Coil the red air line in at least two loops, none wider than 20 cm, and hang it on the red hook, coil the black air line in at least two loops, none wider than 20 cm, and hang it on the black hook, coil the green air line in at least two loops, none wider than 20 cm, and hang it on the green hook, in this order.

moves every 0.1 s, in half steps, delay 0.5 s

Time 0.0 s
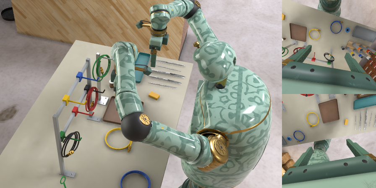C544 R530777592500600499523501597110e570748646 L498771519500600500478500403110e508730449

hold
B499498500
B498493499
R502500502 L502498502 B496487498
B493481498
B491475497
B490469496
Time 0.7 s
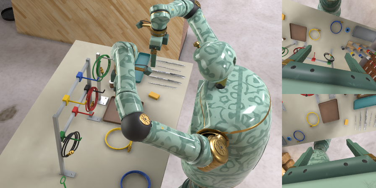C544 R530777592500600499523501597110e570748646 L498772519500600500478500403110e508730449

B488464496
B486461496
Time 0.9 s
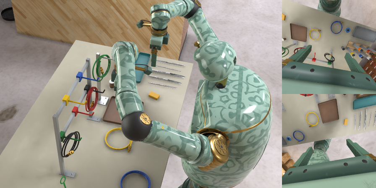C544 R531777593500600500523500597110e571748647 L498772521500600500477500403110e509730451

B486458495
B485456495
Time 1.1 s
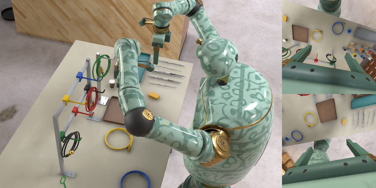C544 R534777598500600499523501597110e574748651 L501771526500600500477500403110e511730455

B485455495
B485455495
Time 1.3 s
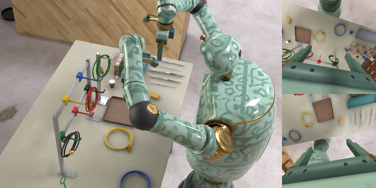C544 R538777605500600499524501597110e578748657 L505771533500600500476500403110e514730461

B485457495
R502498498 B486459495
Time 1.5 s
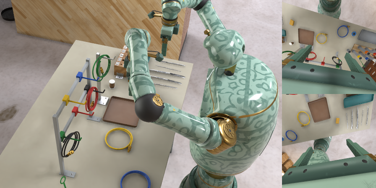C544 R545777616500600499525501597110e587748670 L512771544500600500475500403110e521730474

B487462496
L500500498 B489467496
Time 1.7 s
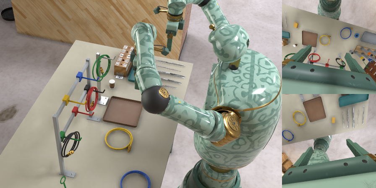C544 R550777623500600499525501597110e590748674 L516771551500600500475500403110e524730479

B490472497
B492477497
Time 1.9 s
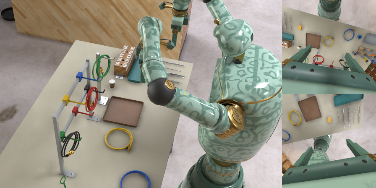C544 R556777633500600499526501597110e597748683 L522771561500600500474500403110e529730489

B494483498
B497490499
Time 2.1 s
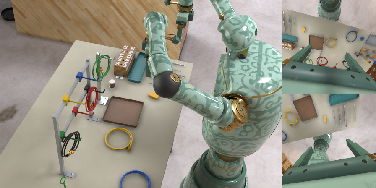C544 R562777641500600499527501596110e603748691 L527771570500600500473500404110e534730497

hold
hold
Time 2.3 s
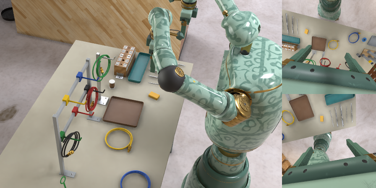C544 R568777649500600499527501596110e611748701 L532771578500600500473500404110e539730507

hold
hold
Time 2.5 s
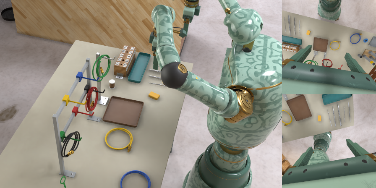C544 R570777652500600499528501596110e612748703 L534771581500600500473500404110e541730509

hold
hold
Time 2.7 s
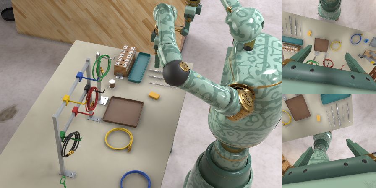C544 R571777653500600499528501596110e614748705 L535771583500600500472500404110e542730512

hold
hold
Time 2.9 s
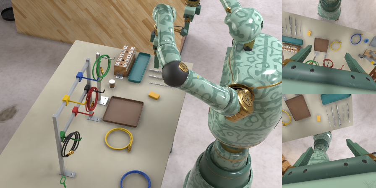C544 R570777653500600499528501596110e614748705 L534772582500600500473500404110e542730512

Le512484499
Le524468496
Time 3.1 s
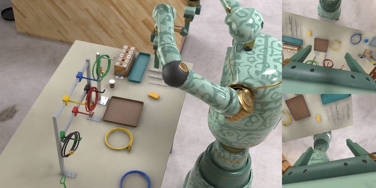C544 R571777653500600499528501596110e614748705 L535771582500600500472500404110e542730512

Le528462498
L496504498506500500460e519478489
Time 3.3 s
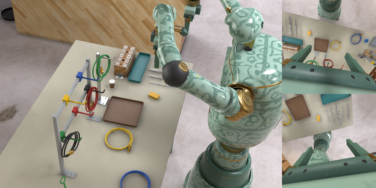C544 R571777653500600499528501596110e614748705 L535771582500600500472500404110e542730512

L486518499520500497460e494516466
L476534500533500492460e472552442
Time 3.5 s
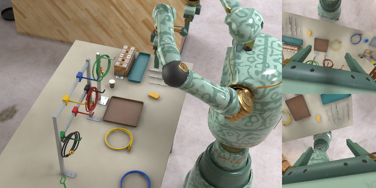C544 R571777653500600499528501596110e614748705 L535772582500600500472500404110e542730512

L468546498545496485475e464580422
L466550498553492480500e470596414
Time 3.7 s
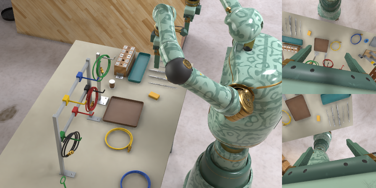C544 R571777653500600499528501596110e614748705 L535772582500600500472500404110e544727512

L466548500553486478500
L468544502553480478500
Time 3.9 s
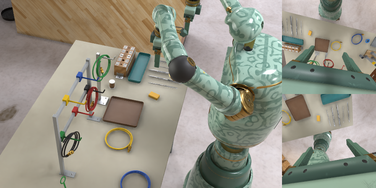C544 R571777653500600499528501596110e614748705 L534773582501600503472504404077e547724511

L470540502550474476500
L470536500548472475500
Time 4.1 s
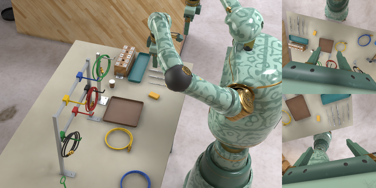C544 R571777653500600499528501596110e614748705 L531777583505598518473518405045e544729505

L470534498546470473500
L468534498542466473500
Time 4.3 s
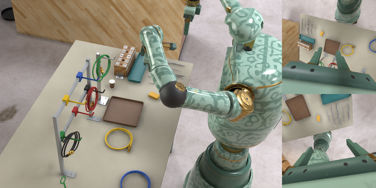C544 R570777653500600499528501596110e614748705 L527782582512592537479539410045e540739495

L468534498540462473500
L468532498538460475500
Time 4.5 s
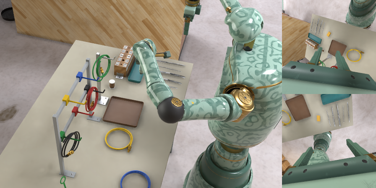C544 R571777653500600499528501596110e614748705 L523788583516579559495561421045e539755484

L468532496536458475500
L466532494536458475500
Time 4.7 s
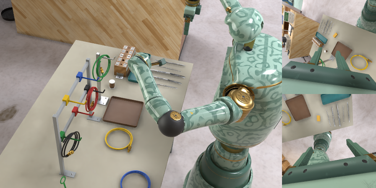C544 R571777653500600499528501596110e614748705 L521791583516569570506570429045e540760481

L465532492534456476500e525540478
L463532493533452478500e521528483
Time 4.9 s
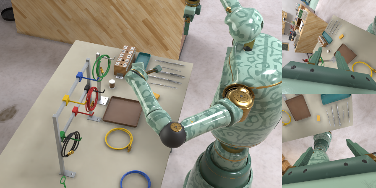C544 R571777653500600499528501596110e614748705 L517795583513556582523579442045e542768475

L463534491529450480500e515520487
L463536489527450482500e504508498
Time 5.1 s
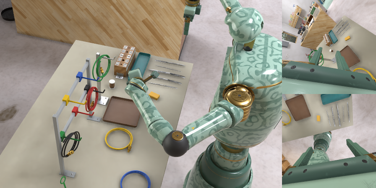C544 R571777653500600499528501596110e614748705 L513798583504543590538583459045e545775471

L461536489527448484500e493504509
L459538487523446486500e487516517
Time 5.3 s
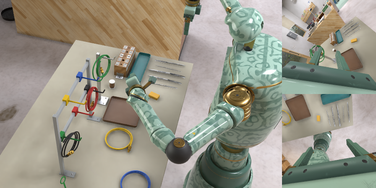C544 R571777653500600499528501596110e614748705 L510801582493531595552582477045e548781468

L461540485519444489500
L461542483518442493500
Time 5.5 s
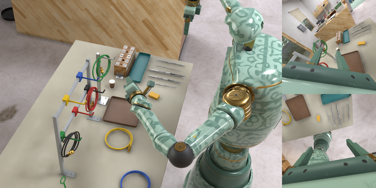C544 R571777653500600499528501596110e614748705 L505805581478521595561579497045e550784466

L461544483514442497500
L461544481508440501500
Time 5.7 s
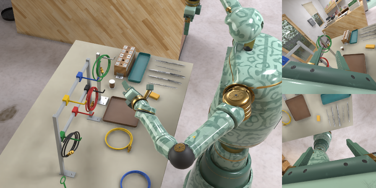C544 R571777653500600499528501596110e614748705 L501809580461514591565574517045e551785465

L463544481504442506500
L467542482501448508500
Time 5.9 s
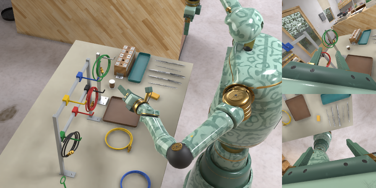C544 R571777653500600499528501596110e614748705 L496813578444509582564568536045e549786467

L475532486499460508500
L485520491498472506500
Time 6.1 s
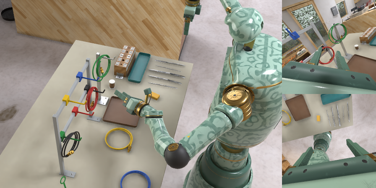C544 R571777653500600499528501596110e614748705 L492818576428506569556563553045e548791470

hold
hold
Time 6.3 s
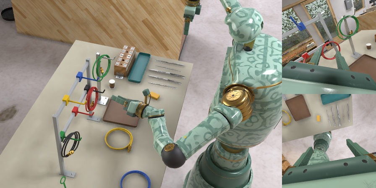C544 R571777653500600499528501596110e614748705 L487822574414504551542562566045e546798476

L500498500
hold
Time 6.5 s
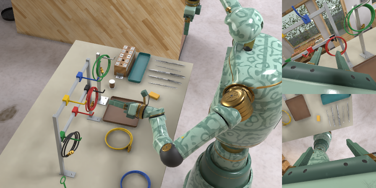C544 R571777653500600499528501596110e614748705 L484827572406501535528563572045e545806482

hold
hold
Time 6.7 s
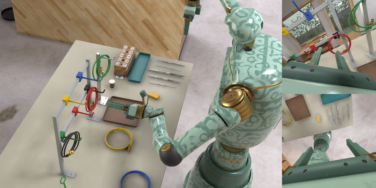C544 R571777653500600499528501596110e614748705 L482829571404500527521564574045e545810487

L500498502
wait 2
L478498506500498500500
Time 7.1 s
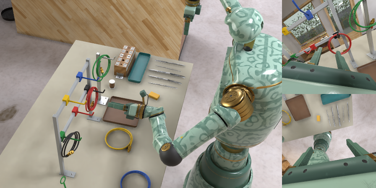C544 R571777653500600499528501596110e614748705 L482829571404500527520564574045e545811487

L453500511e482488523
L437502514e476484532
L429502515
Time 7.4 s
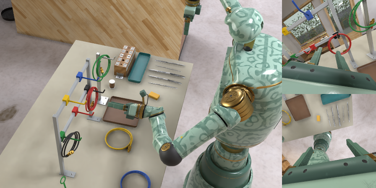C544 R571777653500600499528501596110e614748705 L482829571404500527520564574045e545811487

L431500515500498500500
L439498514
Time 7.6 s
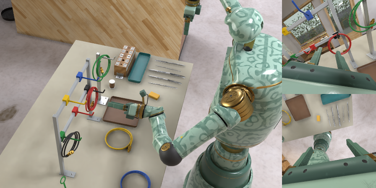C544 R571777653500600499528501596110e614748705 L482829571404500527520564574045e545811487

L453500511
L463500509
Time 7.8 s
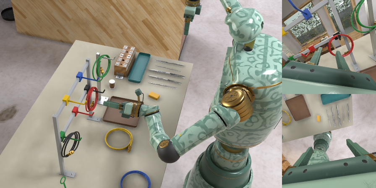C544 R571777653500600499528501596110e614748705 L475829573403500526519564574045e543810490

L468498508
L472498508
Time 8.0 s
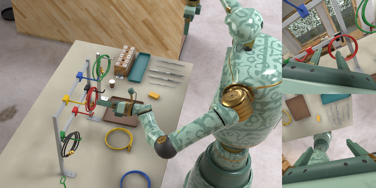C544 R571777653500600499528501596110e614748705 L467830575403500525519564574045e541808494

L484498503
hold
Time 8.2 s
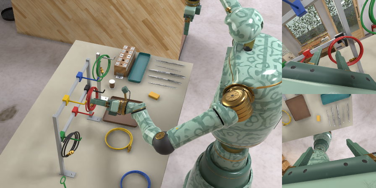C544 R571777653500600499528501596110e614748705 L461830576403499525519564574045e539808498

hold
hold
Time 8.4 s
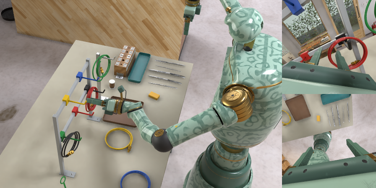C544 R571777653500600499528501596110e614748705 L456830578403500525519564574045e538807502

hold
hold
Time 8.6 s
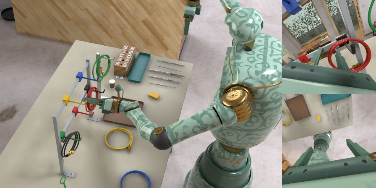C544 R571777653500600499528501596110e614748705 L454830578403500525519564574045e537806503

hold
L502500500
hold
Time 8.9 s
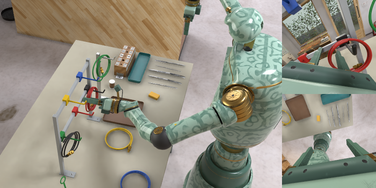C544 R571777653500600499528501596110e614748705 L454830578403500525519564574045e537806503

hold
hold
L502498500500500500460
L502498500500500500460
L500500498500500500463
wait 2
L502498500
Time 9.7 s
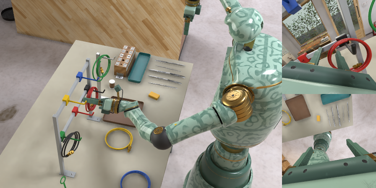C544 R571777653500600499528501596110e614748705 L454830578403500525519564574045e537806503

L506488500
L512468501
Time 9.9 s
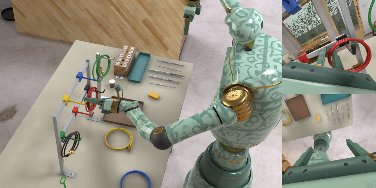C544 R571777653500600499528501596110e614748705 L454830578403500525519564574007e537806503

L524456498
L538456495
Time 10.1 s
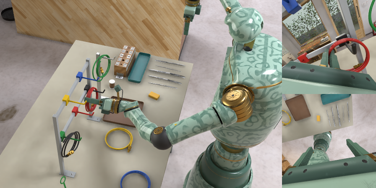C544 R571777653500600499528501596110e614748705 L454830578403500525519564574006e537806503

L555466490e506490466
L571482485
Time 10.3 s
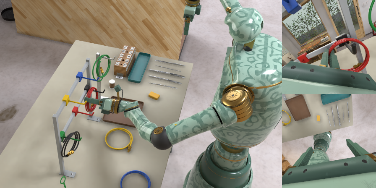C544 R571777653500600499528501596110e614748705 L454830578403500525519564574006e537806503

L579496478500500500500
L580500472
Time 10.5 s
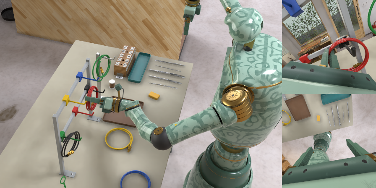C544 R570777653500600499528501596110e614748705 L455827578403500525519564574006e537805502

L561500456
L523500426500498502500
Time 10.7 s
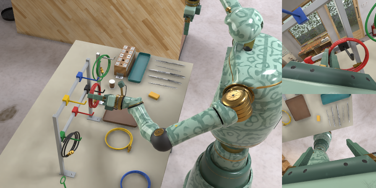C544 R571777653500600499528501596110e614748705 L461821577403500525519564574006e538803497

L491502404
L477502397500496500500
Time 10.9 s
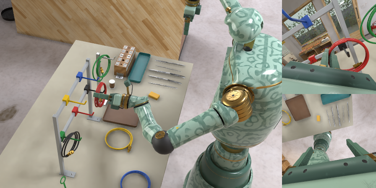C544 R571777653500600499528501596110e614748705 L469820575403500525520564574006e540805492

L471500400
L471500404500496500500e532462444
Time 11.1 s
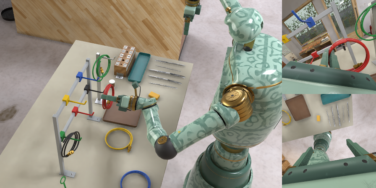C544 R571777653500600499528501596110e614748705 L477820572403501525520564574006e543806486

L476500417e527466458
L482500439500498500500
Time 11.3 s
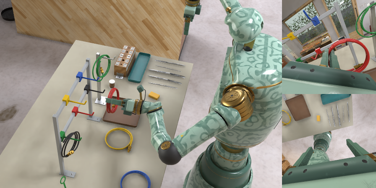C544 R571777653500600499528501596110e614748705 L478820563403500525519564574006e546803478

L487500463
hold
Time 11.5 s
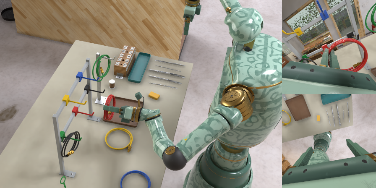C544 R571777653500600499528501596110e614748705 L475820552403500524518564574006e550799471

hold
L502498500
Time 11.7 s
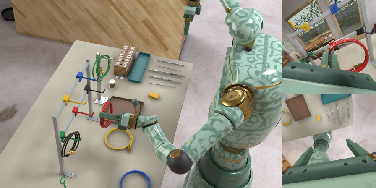C544 R571777653500600499528501596110e614748705 L473820544403500523517565574006e552797468

hold
hold
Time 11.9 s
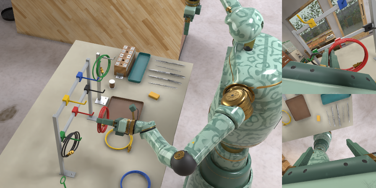C544 R571777653500600499528501596110e614748705 L471820537402500522517565574006e554794465

hold
L476498508
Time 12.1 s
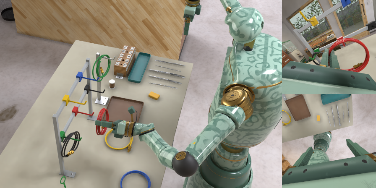C544 R571777653500600499528501596110e614748705 L470821535402500522517565574006e555794464

L451496515
L437494520
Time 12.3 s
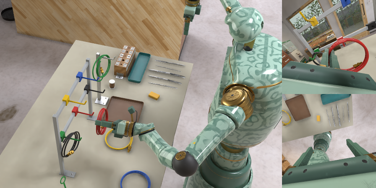C544 R571777653500600499528501596110e614748705 L470820535402500522517565574006e555794464

L435496521502500500500
L441504518
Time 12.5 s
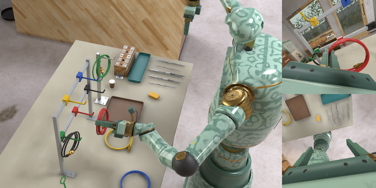C544 R571777653500600499528501596110e614748705 L470820535402500522517565574006e555794464

L451514515
L469524512
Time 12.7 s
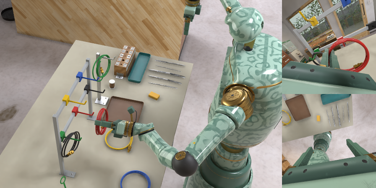C544 R571777653500600499528501596110e614748705 L466820536402500522517565574006e552795467

L484530507
L492534503
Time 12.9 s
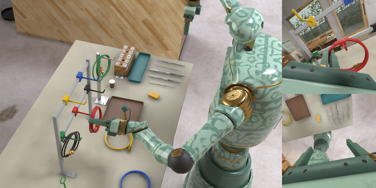C544 R571777653500600499528501596110e614748705 L461820538402500522517565574006e551795469

L494530500
L496518500
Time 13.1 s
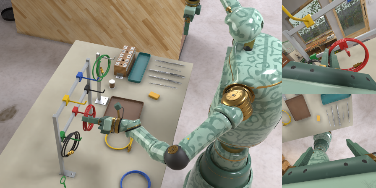C544 R571777653500600499528501596110e614748705 L454821540402500522517564575006e547796473

hold
L502498500
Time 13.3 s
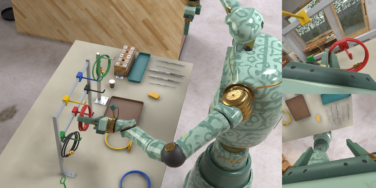C544 R571777653500600499528501596110e614748705 L450823541402500522517564575006e545798477

hold
hold
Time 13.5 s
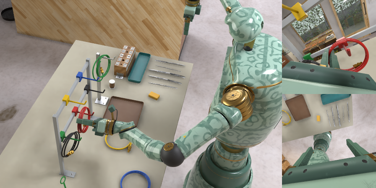C544 R571777653500600499528501596110e614748705 L449828542402500522517564575006e545800479

L500498500500500500539
hold
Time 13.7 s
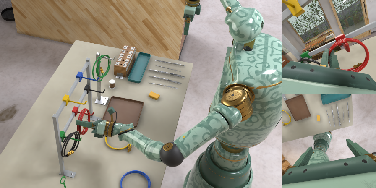C544 R571777653500600499528501596110e614748705 L448829542402500522517564575006e545801479

hold
hold
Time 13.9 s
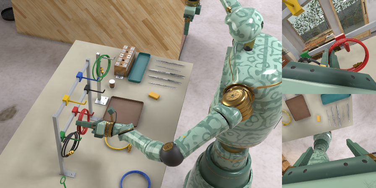C544 R571777653500600499528501596110e614748705 L448829542402500522517564575006e545801479

L508500497
L530500494e509494481
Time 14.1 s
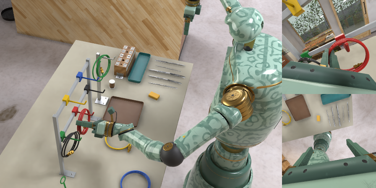C544 R571777653500600499528501596110e614748705 L448829542402500522517564575006e545801479

L551500488e518492469
L569500485
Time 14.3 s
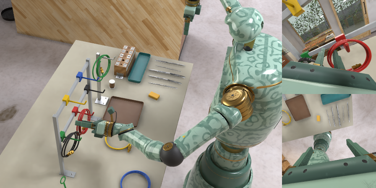C544 R571777653500600499528501596110e614748705 L448829542402500522517564575042e545801479

L577500483504500500500
L567500477520500495500
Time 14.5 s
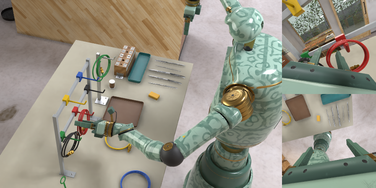C544 R571777653500600499528501596110e614748705 L448829542402500522517564575045e545801479

L548500475537502491500
L526500476549504489500
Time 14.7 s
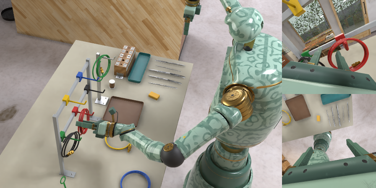C544 R570777653500600499528501596110e614748705 L451829541402500522517564575045e546800478

L506500477557504486500
L496498478559502484500
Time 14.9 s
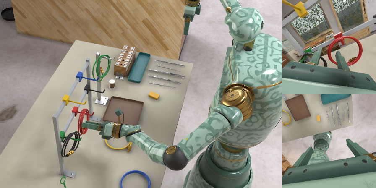C544 R571777653500600499528501596110e614748705 L458829540402500522517564575045e549799473

L494498478559502486500
L492500478559502486500e509496489
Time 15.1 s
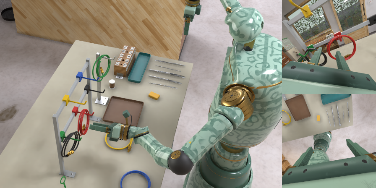C544 R571777653500600499528501596110e614748705 L467829536402501522519556581045e555799466

L490500479557502484500
L490498479557504484500
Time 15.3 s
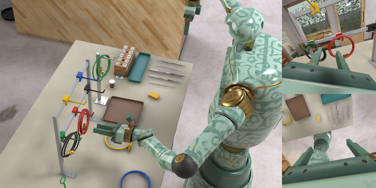C544 R571777653500600499528501596110e614748705 L469829534403501524522543588045e556799465

L492498478557504486500
L492498478555502486500
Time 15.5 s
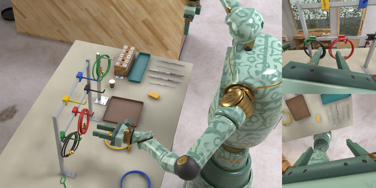C544 R571777653500600499528501596110e614748705 L469829531403502525525514596045e559799463

L493498482551502486500
L495498488539502491500
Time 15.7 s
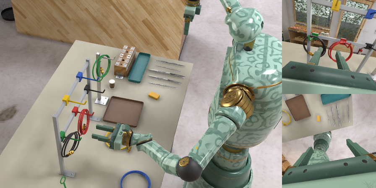C544 R571777653500600499528501596110e614748705 L468829530403501526526497596045e559799462

L497498492526500494500
L500500496512500497500
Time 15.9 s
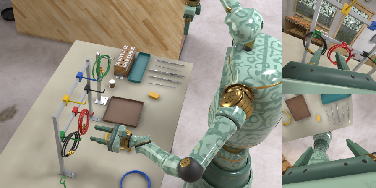C544 R571777653500600499528501596110e614748705 L467829528404502528527475593045e560799461

L500500498
hold
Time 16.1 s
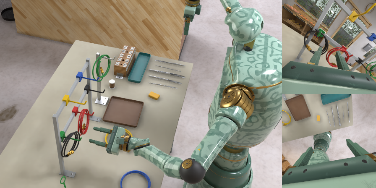C544 R571777653500600499528501596110e614748705 L466829525404501529526454585045e562799460

hold
L476500508
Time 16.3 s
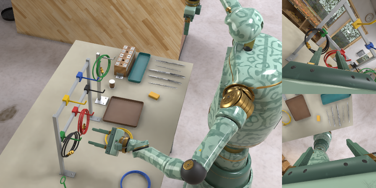C544 R571777653500600499528501596110e614748705 L465829524405500530524440576045e563800459

L449500518
L435502523
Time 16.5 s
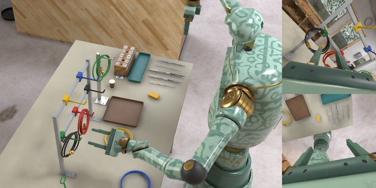C544 R571777653500600499528501596110e614748705 L465829523405500530523436573045e563800459

L435502523e459510543
L445500518
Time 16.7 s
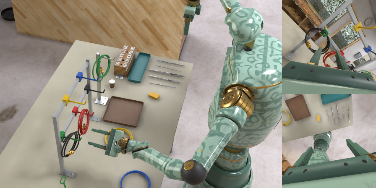C544 R571777653500600499528501596110e614748705 L465829523405500530523436573045e563800459

L457498513
L465498510
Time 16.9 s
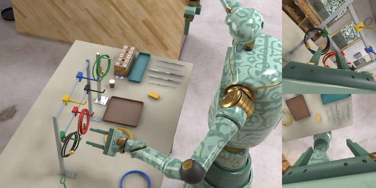C544 R571777653500600499528501596110e614748705 L459829525405500530524436573045e560802463

L471498510
L482500505
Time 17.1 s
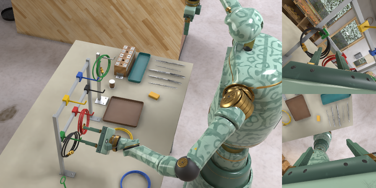C544 R570777653500600499528501596110e614748705 L452830528405500530524436573045e555803468

hold
hold
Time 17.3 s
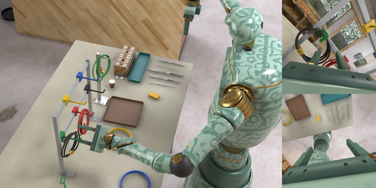C544 R571777653500600499528501596110e614748705 L447830529405500530524436573045e552804471

L502498500
L502498500500500500460
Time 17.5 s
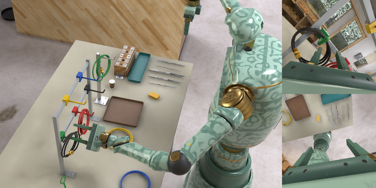C544 R571777653500600499528501596110e614748705 L444830530405500530524436573045e551805473

L500498500500500500460
L500498500500500500460
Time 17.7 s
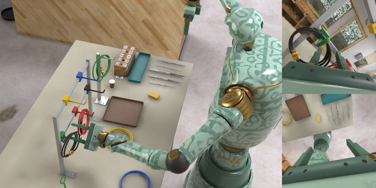C544 R570777653500600499528501596110e614748705 L442830530405500530523436573045e550805475

hold
L502496500
L506476496
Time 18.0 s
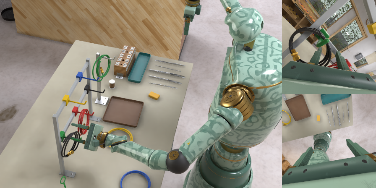C544 R571777653500600499528501596110e614748705 L443830530405500530523436573045e550805475

L511456491
L529452486
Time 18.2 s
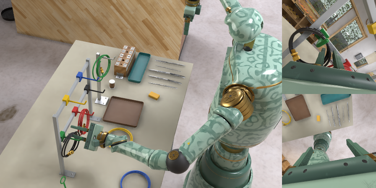C544 R571777653500600499528501596110e614748705 L442830530405500530523436573006e550805475

L547460485
L567476481
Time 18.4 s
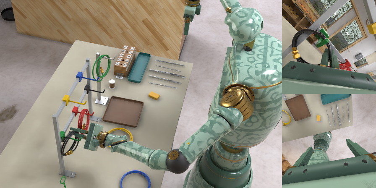C544 R571777653500600499528501596110e614748705 L442830530405500530523436573006e550805475

L581492478
L587498484
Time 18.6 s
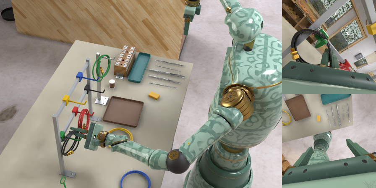C544 R570777653500600499528501596110e614748705 L443828530405500530523436573006e550804474

L584498498502500500500
L565498540502496500500e508498493
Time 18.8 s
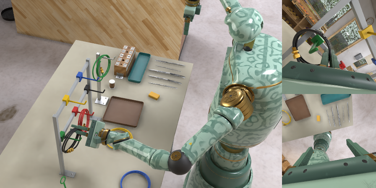C544 R571777653500600499528501596110e614748705 L446823529405500530523436573006e552801470

L542498581500494500500
L527500604498494500500
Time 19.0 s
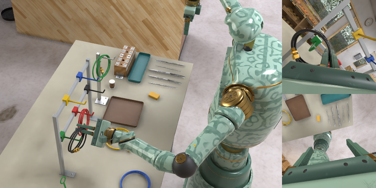C544 R571777653500600499528501596110e614748705 L453820527405500530523436573006e556798464

L524500609500492500500
L524498609500492500500
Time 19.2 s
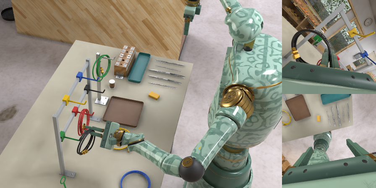C544 R571777653500600499528501596110e614748705 L462820525405500530523436573006e561796459

L524496609500492502500e458554587
L524496609500492502500
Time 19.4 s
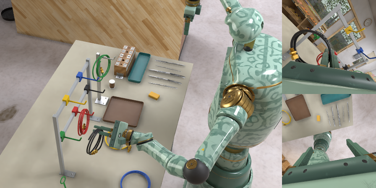C544 R571777653500600499528501596110e614748705 L470819528404500529522435573006e563795458

L524498609500494500500
L524498609500494500500
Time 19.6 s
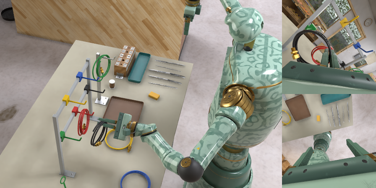C544 R571777653500600499528501596110e614748705 L473819539404501527520436574006e559800463

L523496607500492500500
L523496601500492500500e488532609
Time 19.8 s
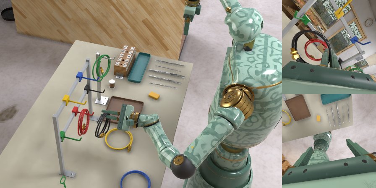C544 R571777653500600499528501596110e614748705 L475819550403501523517436575006e554807471

L520496591500494500500e493520599
L517496567500496500500e499512574
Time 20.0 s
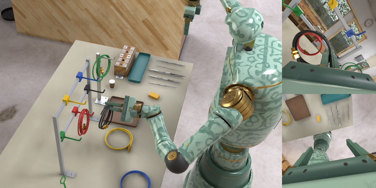C544 R571777653500600499528501596110e614748705 L478819562402500520515436575006e550812482

L511498543
L505500520
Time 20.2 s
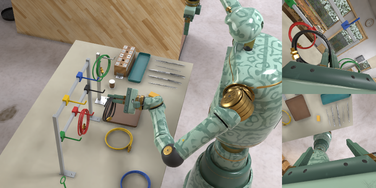C544 R571777653500600499528501596110e614748705 L480819574402500518513436575006e548818494

L502498506
hold
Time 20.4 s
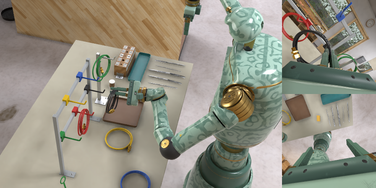C544 R571777653500600499528501596110e614748705 L483819585401501514511436576006e547822506

hold
hold
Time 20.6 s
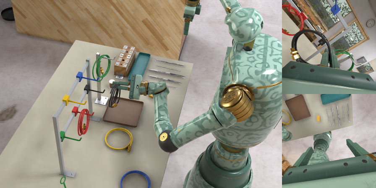C544 R571777653500600499528501596110e614748705 L485819594401501512509436576006e547824517

hold
L480500501500498502500
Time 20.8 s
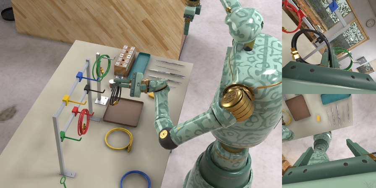C544 R571777653500600499528501596110e614748705 L485819596401501512509436576006e547824518

L458500505500496502500
L444500508
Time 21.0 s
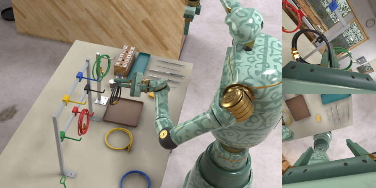C544 R571777653500600499528501596110e614748705 L485818596401501512509436576006e547824518

L440500508500498500500
L440500508500496500500
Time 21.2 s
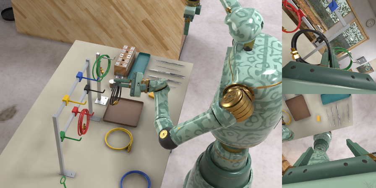C544 R571777653500600499528501596110e614748705 L485818596401501512509436576006e547824518

L442504508
L454514507
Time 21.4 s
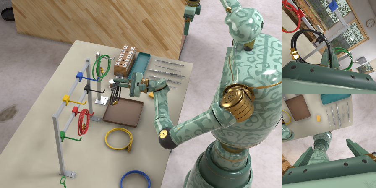C544 R571777653500600499528501596110e614748705 L482819596401500511509435576006e545822520

L468524504
L480528503500500500500
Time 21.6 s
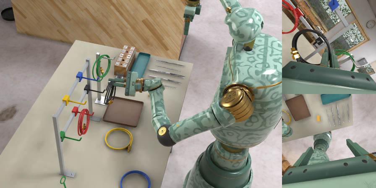C544 R571777653500600499528501596110e614748705 L475819597401500510508436576006e544820522

L488528501
L494528500
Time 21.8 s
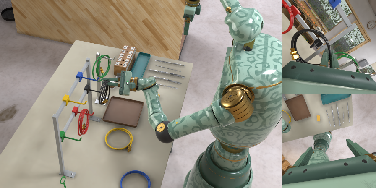C544 R571777653500600499528501596110e614748705 L469819598400499508507436576006e542818525

L496524500e501498508
L498514500e498496506
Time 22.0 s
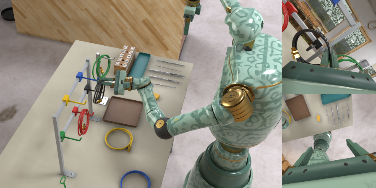C544 R571777653500600499528501596110e614748705 L464821599400500508507436576006e542817527

hold
hold
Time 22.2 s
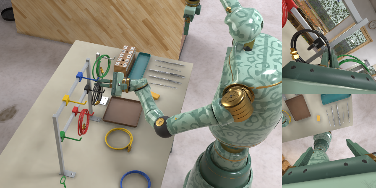C544 R571777653500600499528501596110e614748705 L462825600400499508507435576006e542817529

hold
hold
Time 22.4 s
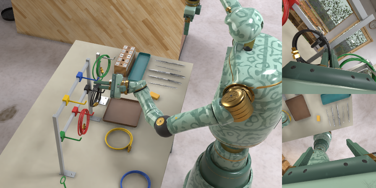C544 R571777653500600499528501596110e614748705 L461827600400499508507435576006e543818529

hold
L502500500500500500539
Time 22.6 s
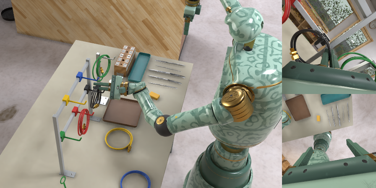C544 R571777653500600499528501596110e614748705 L461829600400499508507435576006e542817530

hold
hold
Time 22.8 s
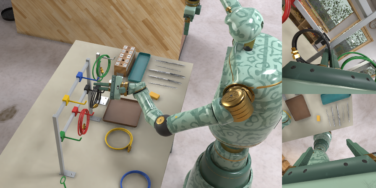C544 R571777653500600499528501596110e614748705 L461829600400500508507435576006e542817530

L500498498
hold
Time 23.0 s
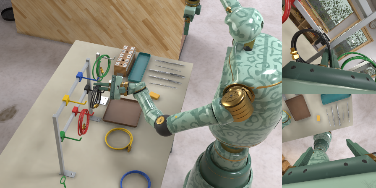C544 R571777653500600499528501596110e614748705 L461829600400500508507435576006e542817530

L516498499
L540500497
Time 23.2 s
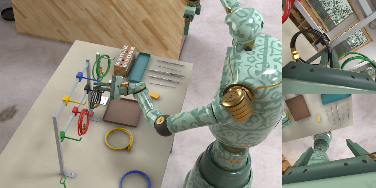C544 R571777653500600499528501596110e614748705 L461829600400500508507435576024e543817530

L562500496
L576500495
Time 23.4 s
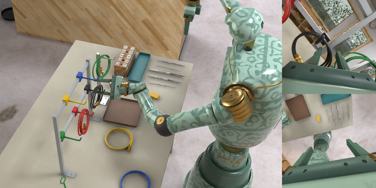C544 R571777653500600499528501596110e614748705 L461829600400500508507435576045e543817530

L582498496494500500500
L582496498488502503500e519526483
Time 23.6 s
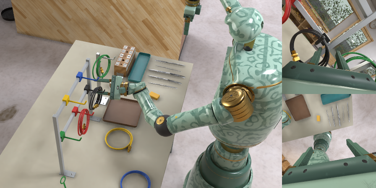C544 R571777653500600499528501596110e614748705 L461829600400500508507435576045e542817529

L562488504474504506500e505508486
L537478509457506509500e489488493
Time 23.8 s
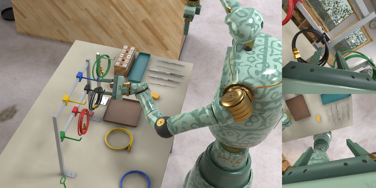C544 R570777653500600499528501596110e614748705 L465829599400500508507436576045e544819528

L517472515447508512500
L505470516445508512500
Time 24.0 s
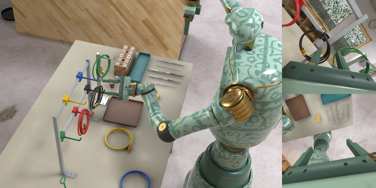C544 R571777653500600499528501596110e614748705 L476829599400500509506436577045e547824524

L499472516443510510500
L497472516443510510500
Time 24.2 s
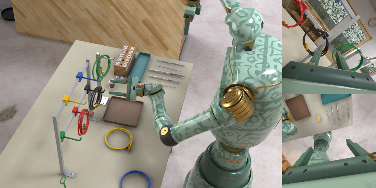C544 R571777653500600499528501596110e614748705 L484828598400500510508441580045e548826522

L497472516445510512500
L497472516445510512500e468448498
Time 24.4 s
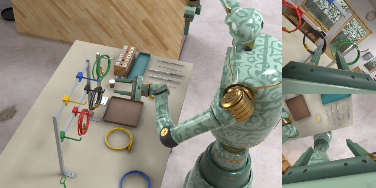C544 R571777653500600499528501596110e614748705 L487825600401498513512457590045e546823521

L499472516445508510500
L499474514449508510500
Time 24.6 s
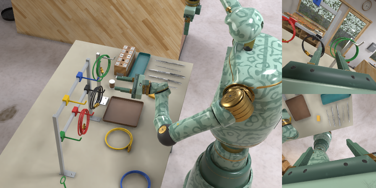C544 R571777653500600499528501596110e614748705 L487823601401497516516473595045e545821521

L499478510458508507500
L499484508470506504500
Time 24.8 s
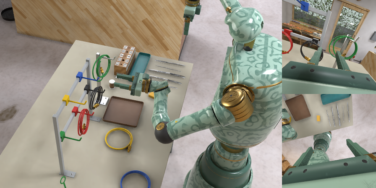C544 R571777653500600499528501596110e614748705 L487819604402497521521500598045e540814520

L498492504482502503500
L500496502
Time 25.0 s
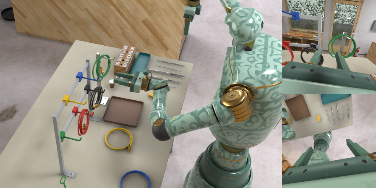C544 R571777653500600499528501596110e614748705 L487817605403497525524517596045e538811520

hold
hold
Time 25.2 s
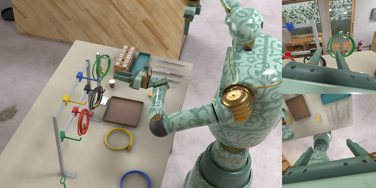C544 R571777653500600499528501596110e614748705 L487814607404498529526540588045e534804520

L498500500
L478498506496500502500
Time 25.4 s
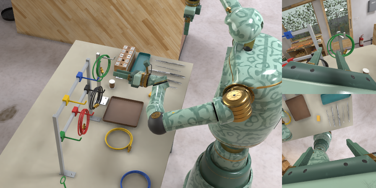C544 R571777653500600499528501596110e614748705 L487813608405500531527549583045e534802520

L457496515490500503500
L441496522484502505500
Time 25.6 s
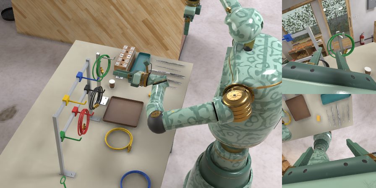C544 R571777653500600499528501596110e614748705 L487813608405500531526551582045e534802520

L434496525482502505500e490460533
L433496523486500503500e492462535
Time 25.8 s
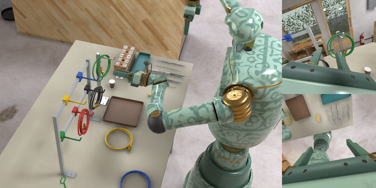C544 R571777653500600499528501596110e614748705 L487813608405500531526550582045e534802520

L441496520490500503500
L453498515494502502500
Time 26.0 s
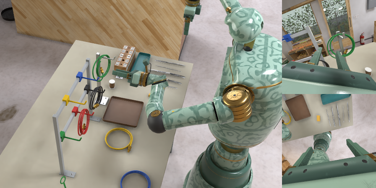C544 R571777653500600499528501596110e614748705 L485813609405500530526552582045e533801521

L465496510
L470498508
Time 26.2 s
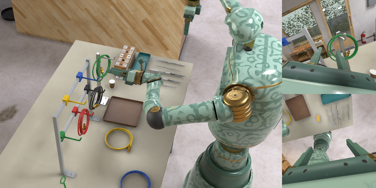C544 R571777653500600499528501596110e614748705 L478813611405500531525557578045e532798524

L475498510
L484498505
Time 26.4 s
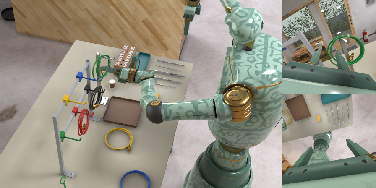C544 R571777653500600499528501596110e614748705 L469813615405500531524562575045e531793530

hold
hold
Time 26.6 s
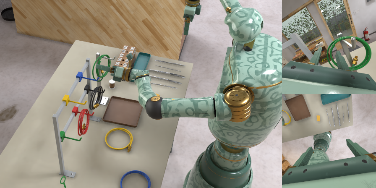C544 R571777653500600499528501596110e614748705 L465812616405500531524563574045e531792531

hold
L502498500498500500460
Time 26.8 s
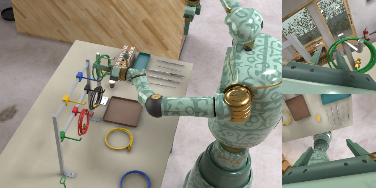C544 R571777653500600499528501596110e614748705 L461812617405500531524563573045e532791534

L502500500498500500460
L500500500500500500460
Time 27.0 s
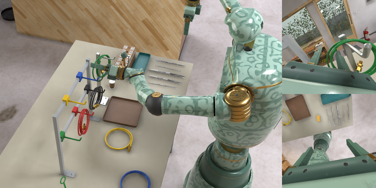C544 R571777653500600499528501596110e614748705 L459812618405500532524564573045e532791535

hold
L504496500
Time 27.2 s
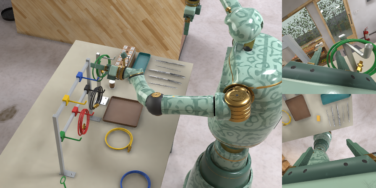C544 R571777653500600499528501596110e614748705 L459812618405500532524563573045e532791535

L518482499
L530466496
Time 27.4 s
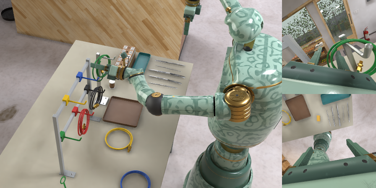C544 R571777653500600499528501596110e614748705 L459812618405500532524564573040e532791535

L540460495498498500500
L548460493
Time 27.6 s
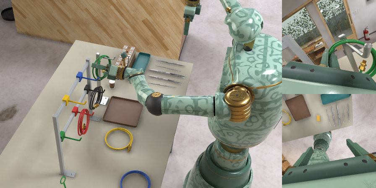C544 R571777653500600499528501596110e614748705 L459812618405500532524564573006e532791535

L561470490
L573484485e500510474
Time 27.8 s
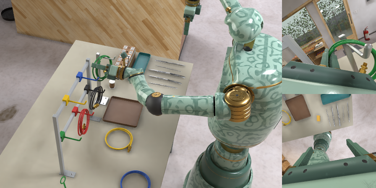C544 R571777653500600499528501596110e614748705 L460812618405500532524564573006e532791535

L583494480500500500500e502518476
L582500474e504526474
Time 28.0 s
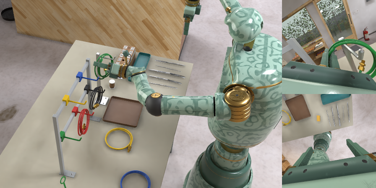C544 R571777653500600499528501596110e614748705 L464808617405500532524564573006e531789531

L561506452e505526456
L533510426500496500500e503516434
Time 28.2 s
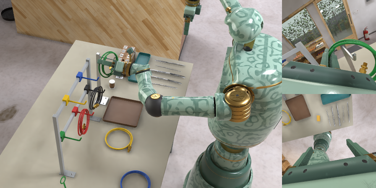C544 R571777653500600499528501596110e614748705 L469804616405500531524565572006e530789528

L501514406
L479516395500496502500
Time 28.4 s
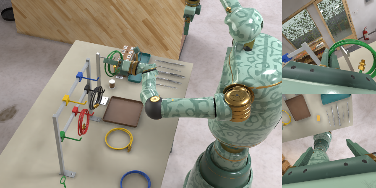C544 R571777653500600499528501596110e614748705 L478802614405501531524565572006e531791525

L470516392500496502500
L470518392500496500500
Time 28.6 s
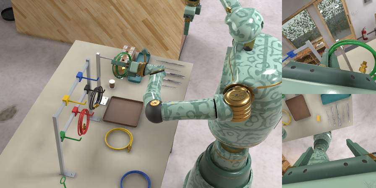C544 R571777653500600499528501596110e614748705 L485802612405501532525565572006e531792524

L471518394
L471516394502496500500e530474414
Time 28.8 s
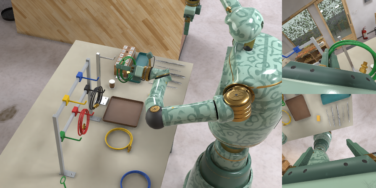C544 R571777653500600499528501596110e614748705 L489803604405501531524565572006e531794517

L471516394e535476421
L473516394500496500500
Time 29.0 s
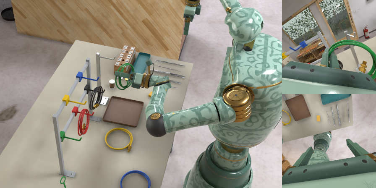C544 R571777653500600499528501596110e614748705 L487805593404500530523565573006e532793506

L472516392
L470516392500496500500
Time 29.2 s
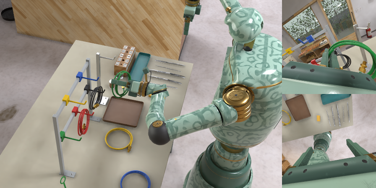C544 R571777653500600499528501596110e614748705 L483807581404500528522565573006e534792495

L471516394
L473516394500496500500
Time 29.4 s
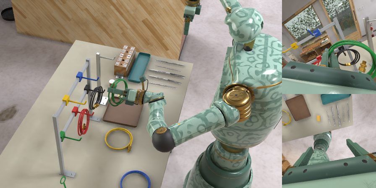C544 R571777653500600499528501596110e614748705 L480809570404500527521565573006e538789486

L473516394e543480455
L473516394500496500500
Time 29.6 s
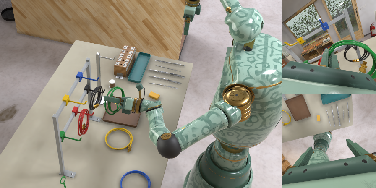C544 R571777653500600499528501596110e614748705 L477811558403500526520565574006e542787477

L473514394
L473516396500496498500
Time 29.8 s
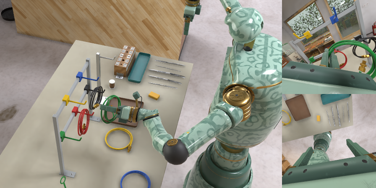C544 R571777653500600499528501596110e614748705 L473813544403500525519565574006e550785466

L475516403
L480512417500496500500
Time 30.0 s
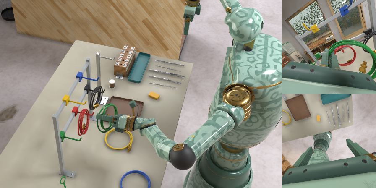C544 R571777653500600499528501596110e614748705 L470814535403500524518565574006e553784463

L486508439
L492504465
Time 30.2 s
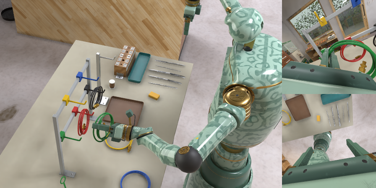C544 R571777653500600499528501596110e614748705 L467816524403500523517565574006e557782459

L497500484
hold
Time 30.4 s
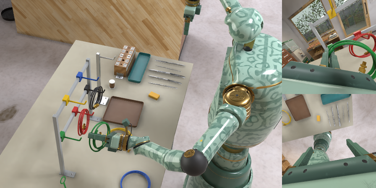C544 R571777653500600499528501596110e614748705 L464818512402500522517565574006e561782456

L500498500
hold
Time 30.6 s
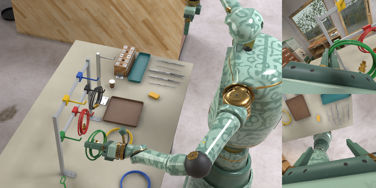C544 R571777653500600499528501596110e614748705 L461820503402500521516565575006e564782454

hold
hold
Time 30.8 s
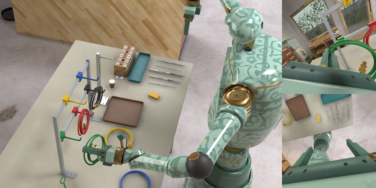C544 R571777653500600499528501596110e614748705 L460821499402500520516565575006e564782453

hold
hold
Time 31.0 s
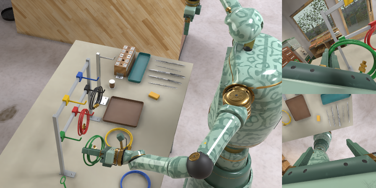C544 R571777653500600499528501596110e614748705 L460821498402500520516565575006e565782453

L480498507
L459496517
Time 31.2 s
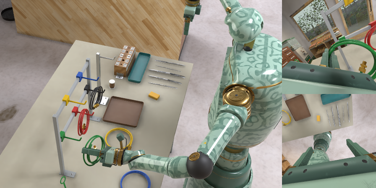C544 R571777653500600499528501596110e614748705 L460821498402500520516565575006e564782453

L445498522
L441498522500500500500e454504537
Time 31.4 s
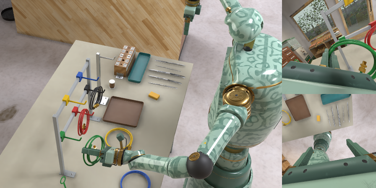C544 R571777653500600499528501596110e614748705 L460821498402500520516565575006e564782453

L441496522e453504541
L443498522e457508541
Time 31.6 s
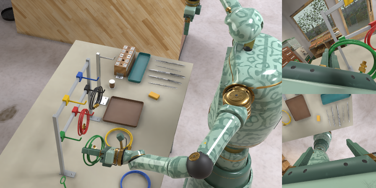C544 R571777653500600499528501596110e614748705 L459821498402500520516565575006e563782454

L453510519502500500500e465514539
L465522514e470516536
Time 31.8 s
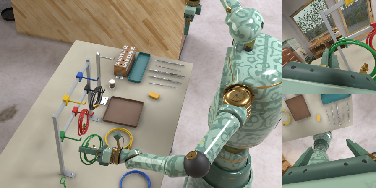C544 R571777653500600499528501596110e614748705 L455820500402500520516565575006e561783456

L478528508500500500500
L490530503
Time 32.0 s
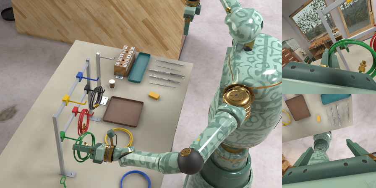C544 R570777653500600499528501596110e614748705 L447820503402500521516565575006e554783462

L494528500
L494526500
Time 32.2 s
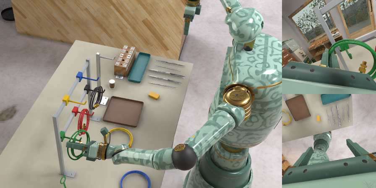C544 R571777653500600499528501596110e614748705 L441821505402500521516565575006e549785467

L496516500
hold
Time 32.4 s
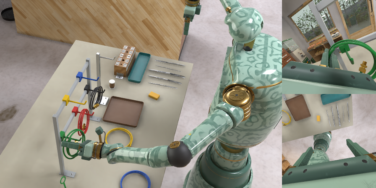C544 R570777653500600499528501596110e614748705 L438823507402500521516564575006e548786469

L502498500
hold
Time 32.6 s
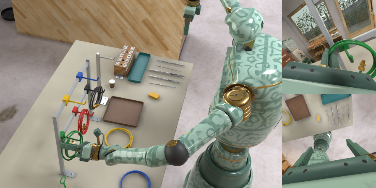C544 R571777653500600499528501596110e614748705 L436826507402500521516564575006e546788471

hold
hold
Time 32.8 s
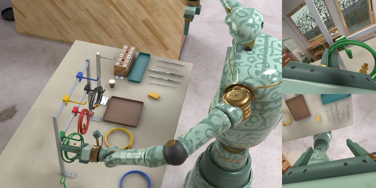C544 R571777653500600499528501596110e614748705 L435830507402500521516564575006e545790473

L502498500500500500539
hold
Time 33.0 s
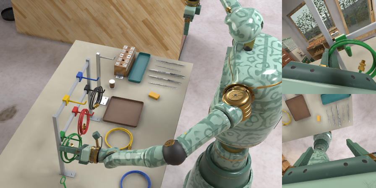C544 R571777653500600499528501596110e614748705 L435830507402500521516564575006e545790473

hold
hold
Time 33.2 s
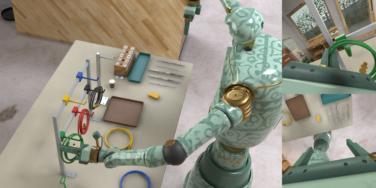C544 R571777653500600499528501596110e614748705 L436830507402500521516564575006e545790473

hold
L516500497
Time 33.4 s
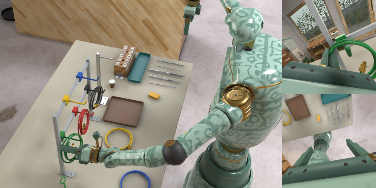C544 R571777653500600499528501596110e614748705 L435830507402500521516564575006e545790473

L541500491
L565500485
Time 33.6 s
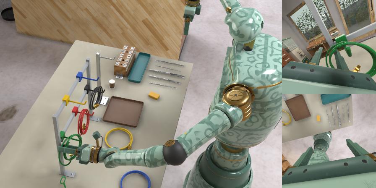C544 R571777653500600499528501596110e614748705 L436830507402500521516564575045e545790473

L581500482
L587502482
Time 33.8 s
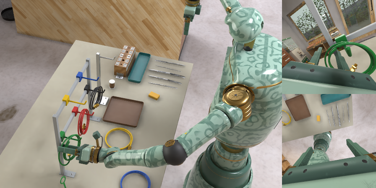C544 R571777653500600499528501596110e614748705 L436830507402500521516564575045e545790473

L587502482
L575500485
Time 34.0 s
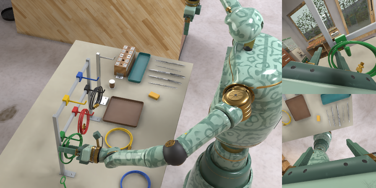C544 R570777653500600499528501596110e614748705 L437830507402500521516564575045e546790472

L559500488
L538500493
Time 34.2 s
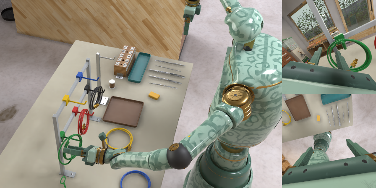C544 R571777653500600499528501596110e614748705 L446830505402500521516564575045e553788464

hold
hold
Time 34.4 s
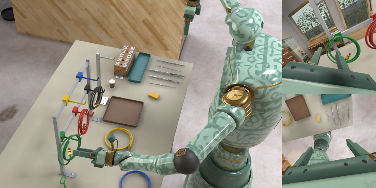C544 R571777653500600499528501596110e614748705 L453830503402500520516564575045e556787461

hold
hold
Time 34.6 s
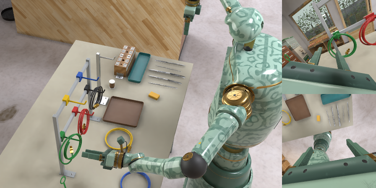C544 R571777653500600499528501596110e614748705 L462830501402500520516564575045e562786456

hold
hold
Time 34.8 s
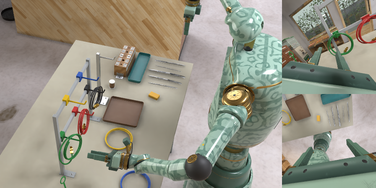C544 R571777653500600499528501596110e614748705 L466830500402500521516564575045e565785454

hold
hold
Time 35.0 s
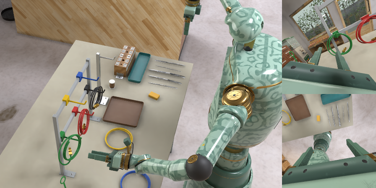C544 R571777653500600499528501596110e614748705 L466830500402500521516564575045e565785454

hold
hold
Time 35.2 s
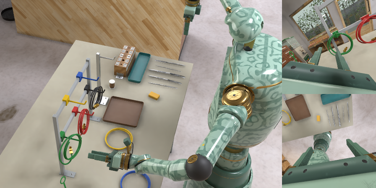C544 R571777653500600499528501596110e614748705 L466830500402500521516564575045e565785454

hold
hold
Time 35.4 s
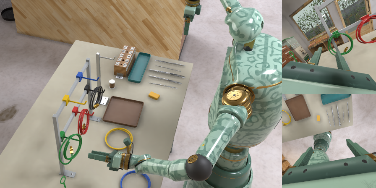C544 R571777653500600499528501596110e614748705 L466830500402500521516564575045e565785454

hold
hold
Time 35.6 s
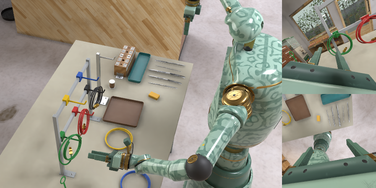C544 R571777653500600499528501596110e614748705 L466830500402500521516564575045e565785454

hold
hold
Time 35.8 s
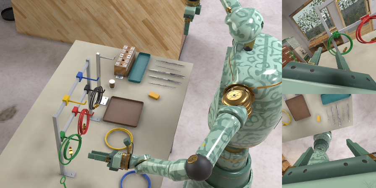C544 R571777653500600499528501596110e614748705 L466830500402500521516564575045e565785454

hold
hold
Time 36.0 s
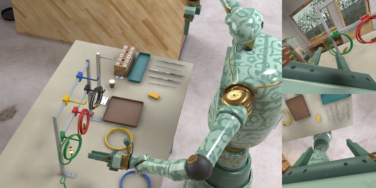C544 R571777653500600499528501596110e614748705 L466830500402500521516564575045e565785454

hold
hold
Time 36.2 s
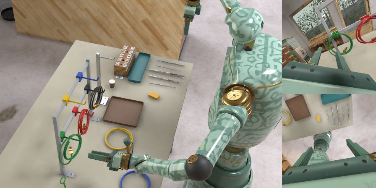C544 R571777653500600499528501596110e614748705 L466830500402500521516564575045e565785454

hold
hold
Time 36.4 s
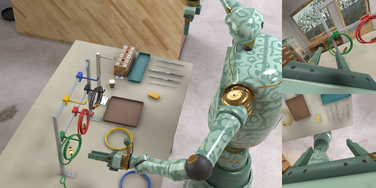C544 R571777653500600499528501596110e614748705 L466830500402500521516564575045e565785454

hold
hold
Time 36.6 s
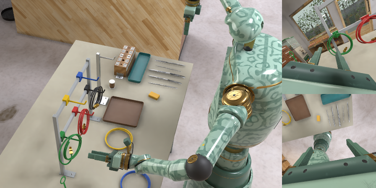C544 R571777653500600499528501596110e614748705 L466830500402500521516564575045e565785454

hold
hold
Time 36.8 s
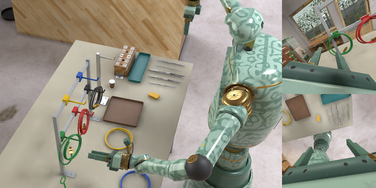C544 R571777653500600499528501596110e614748705 L466830500402500521516564575045e565785454

done
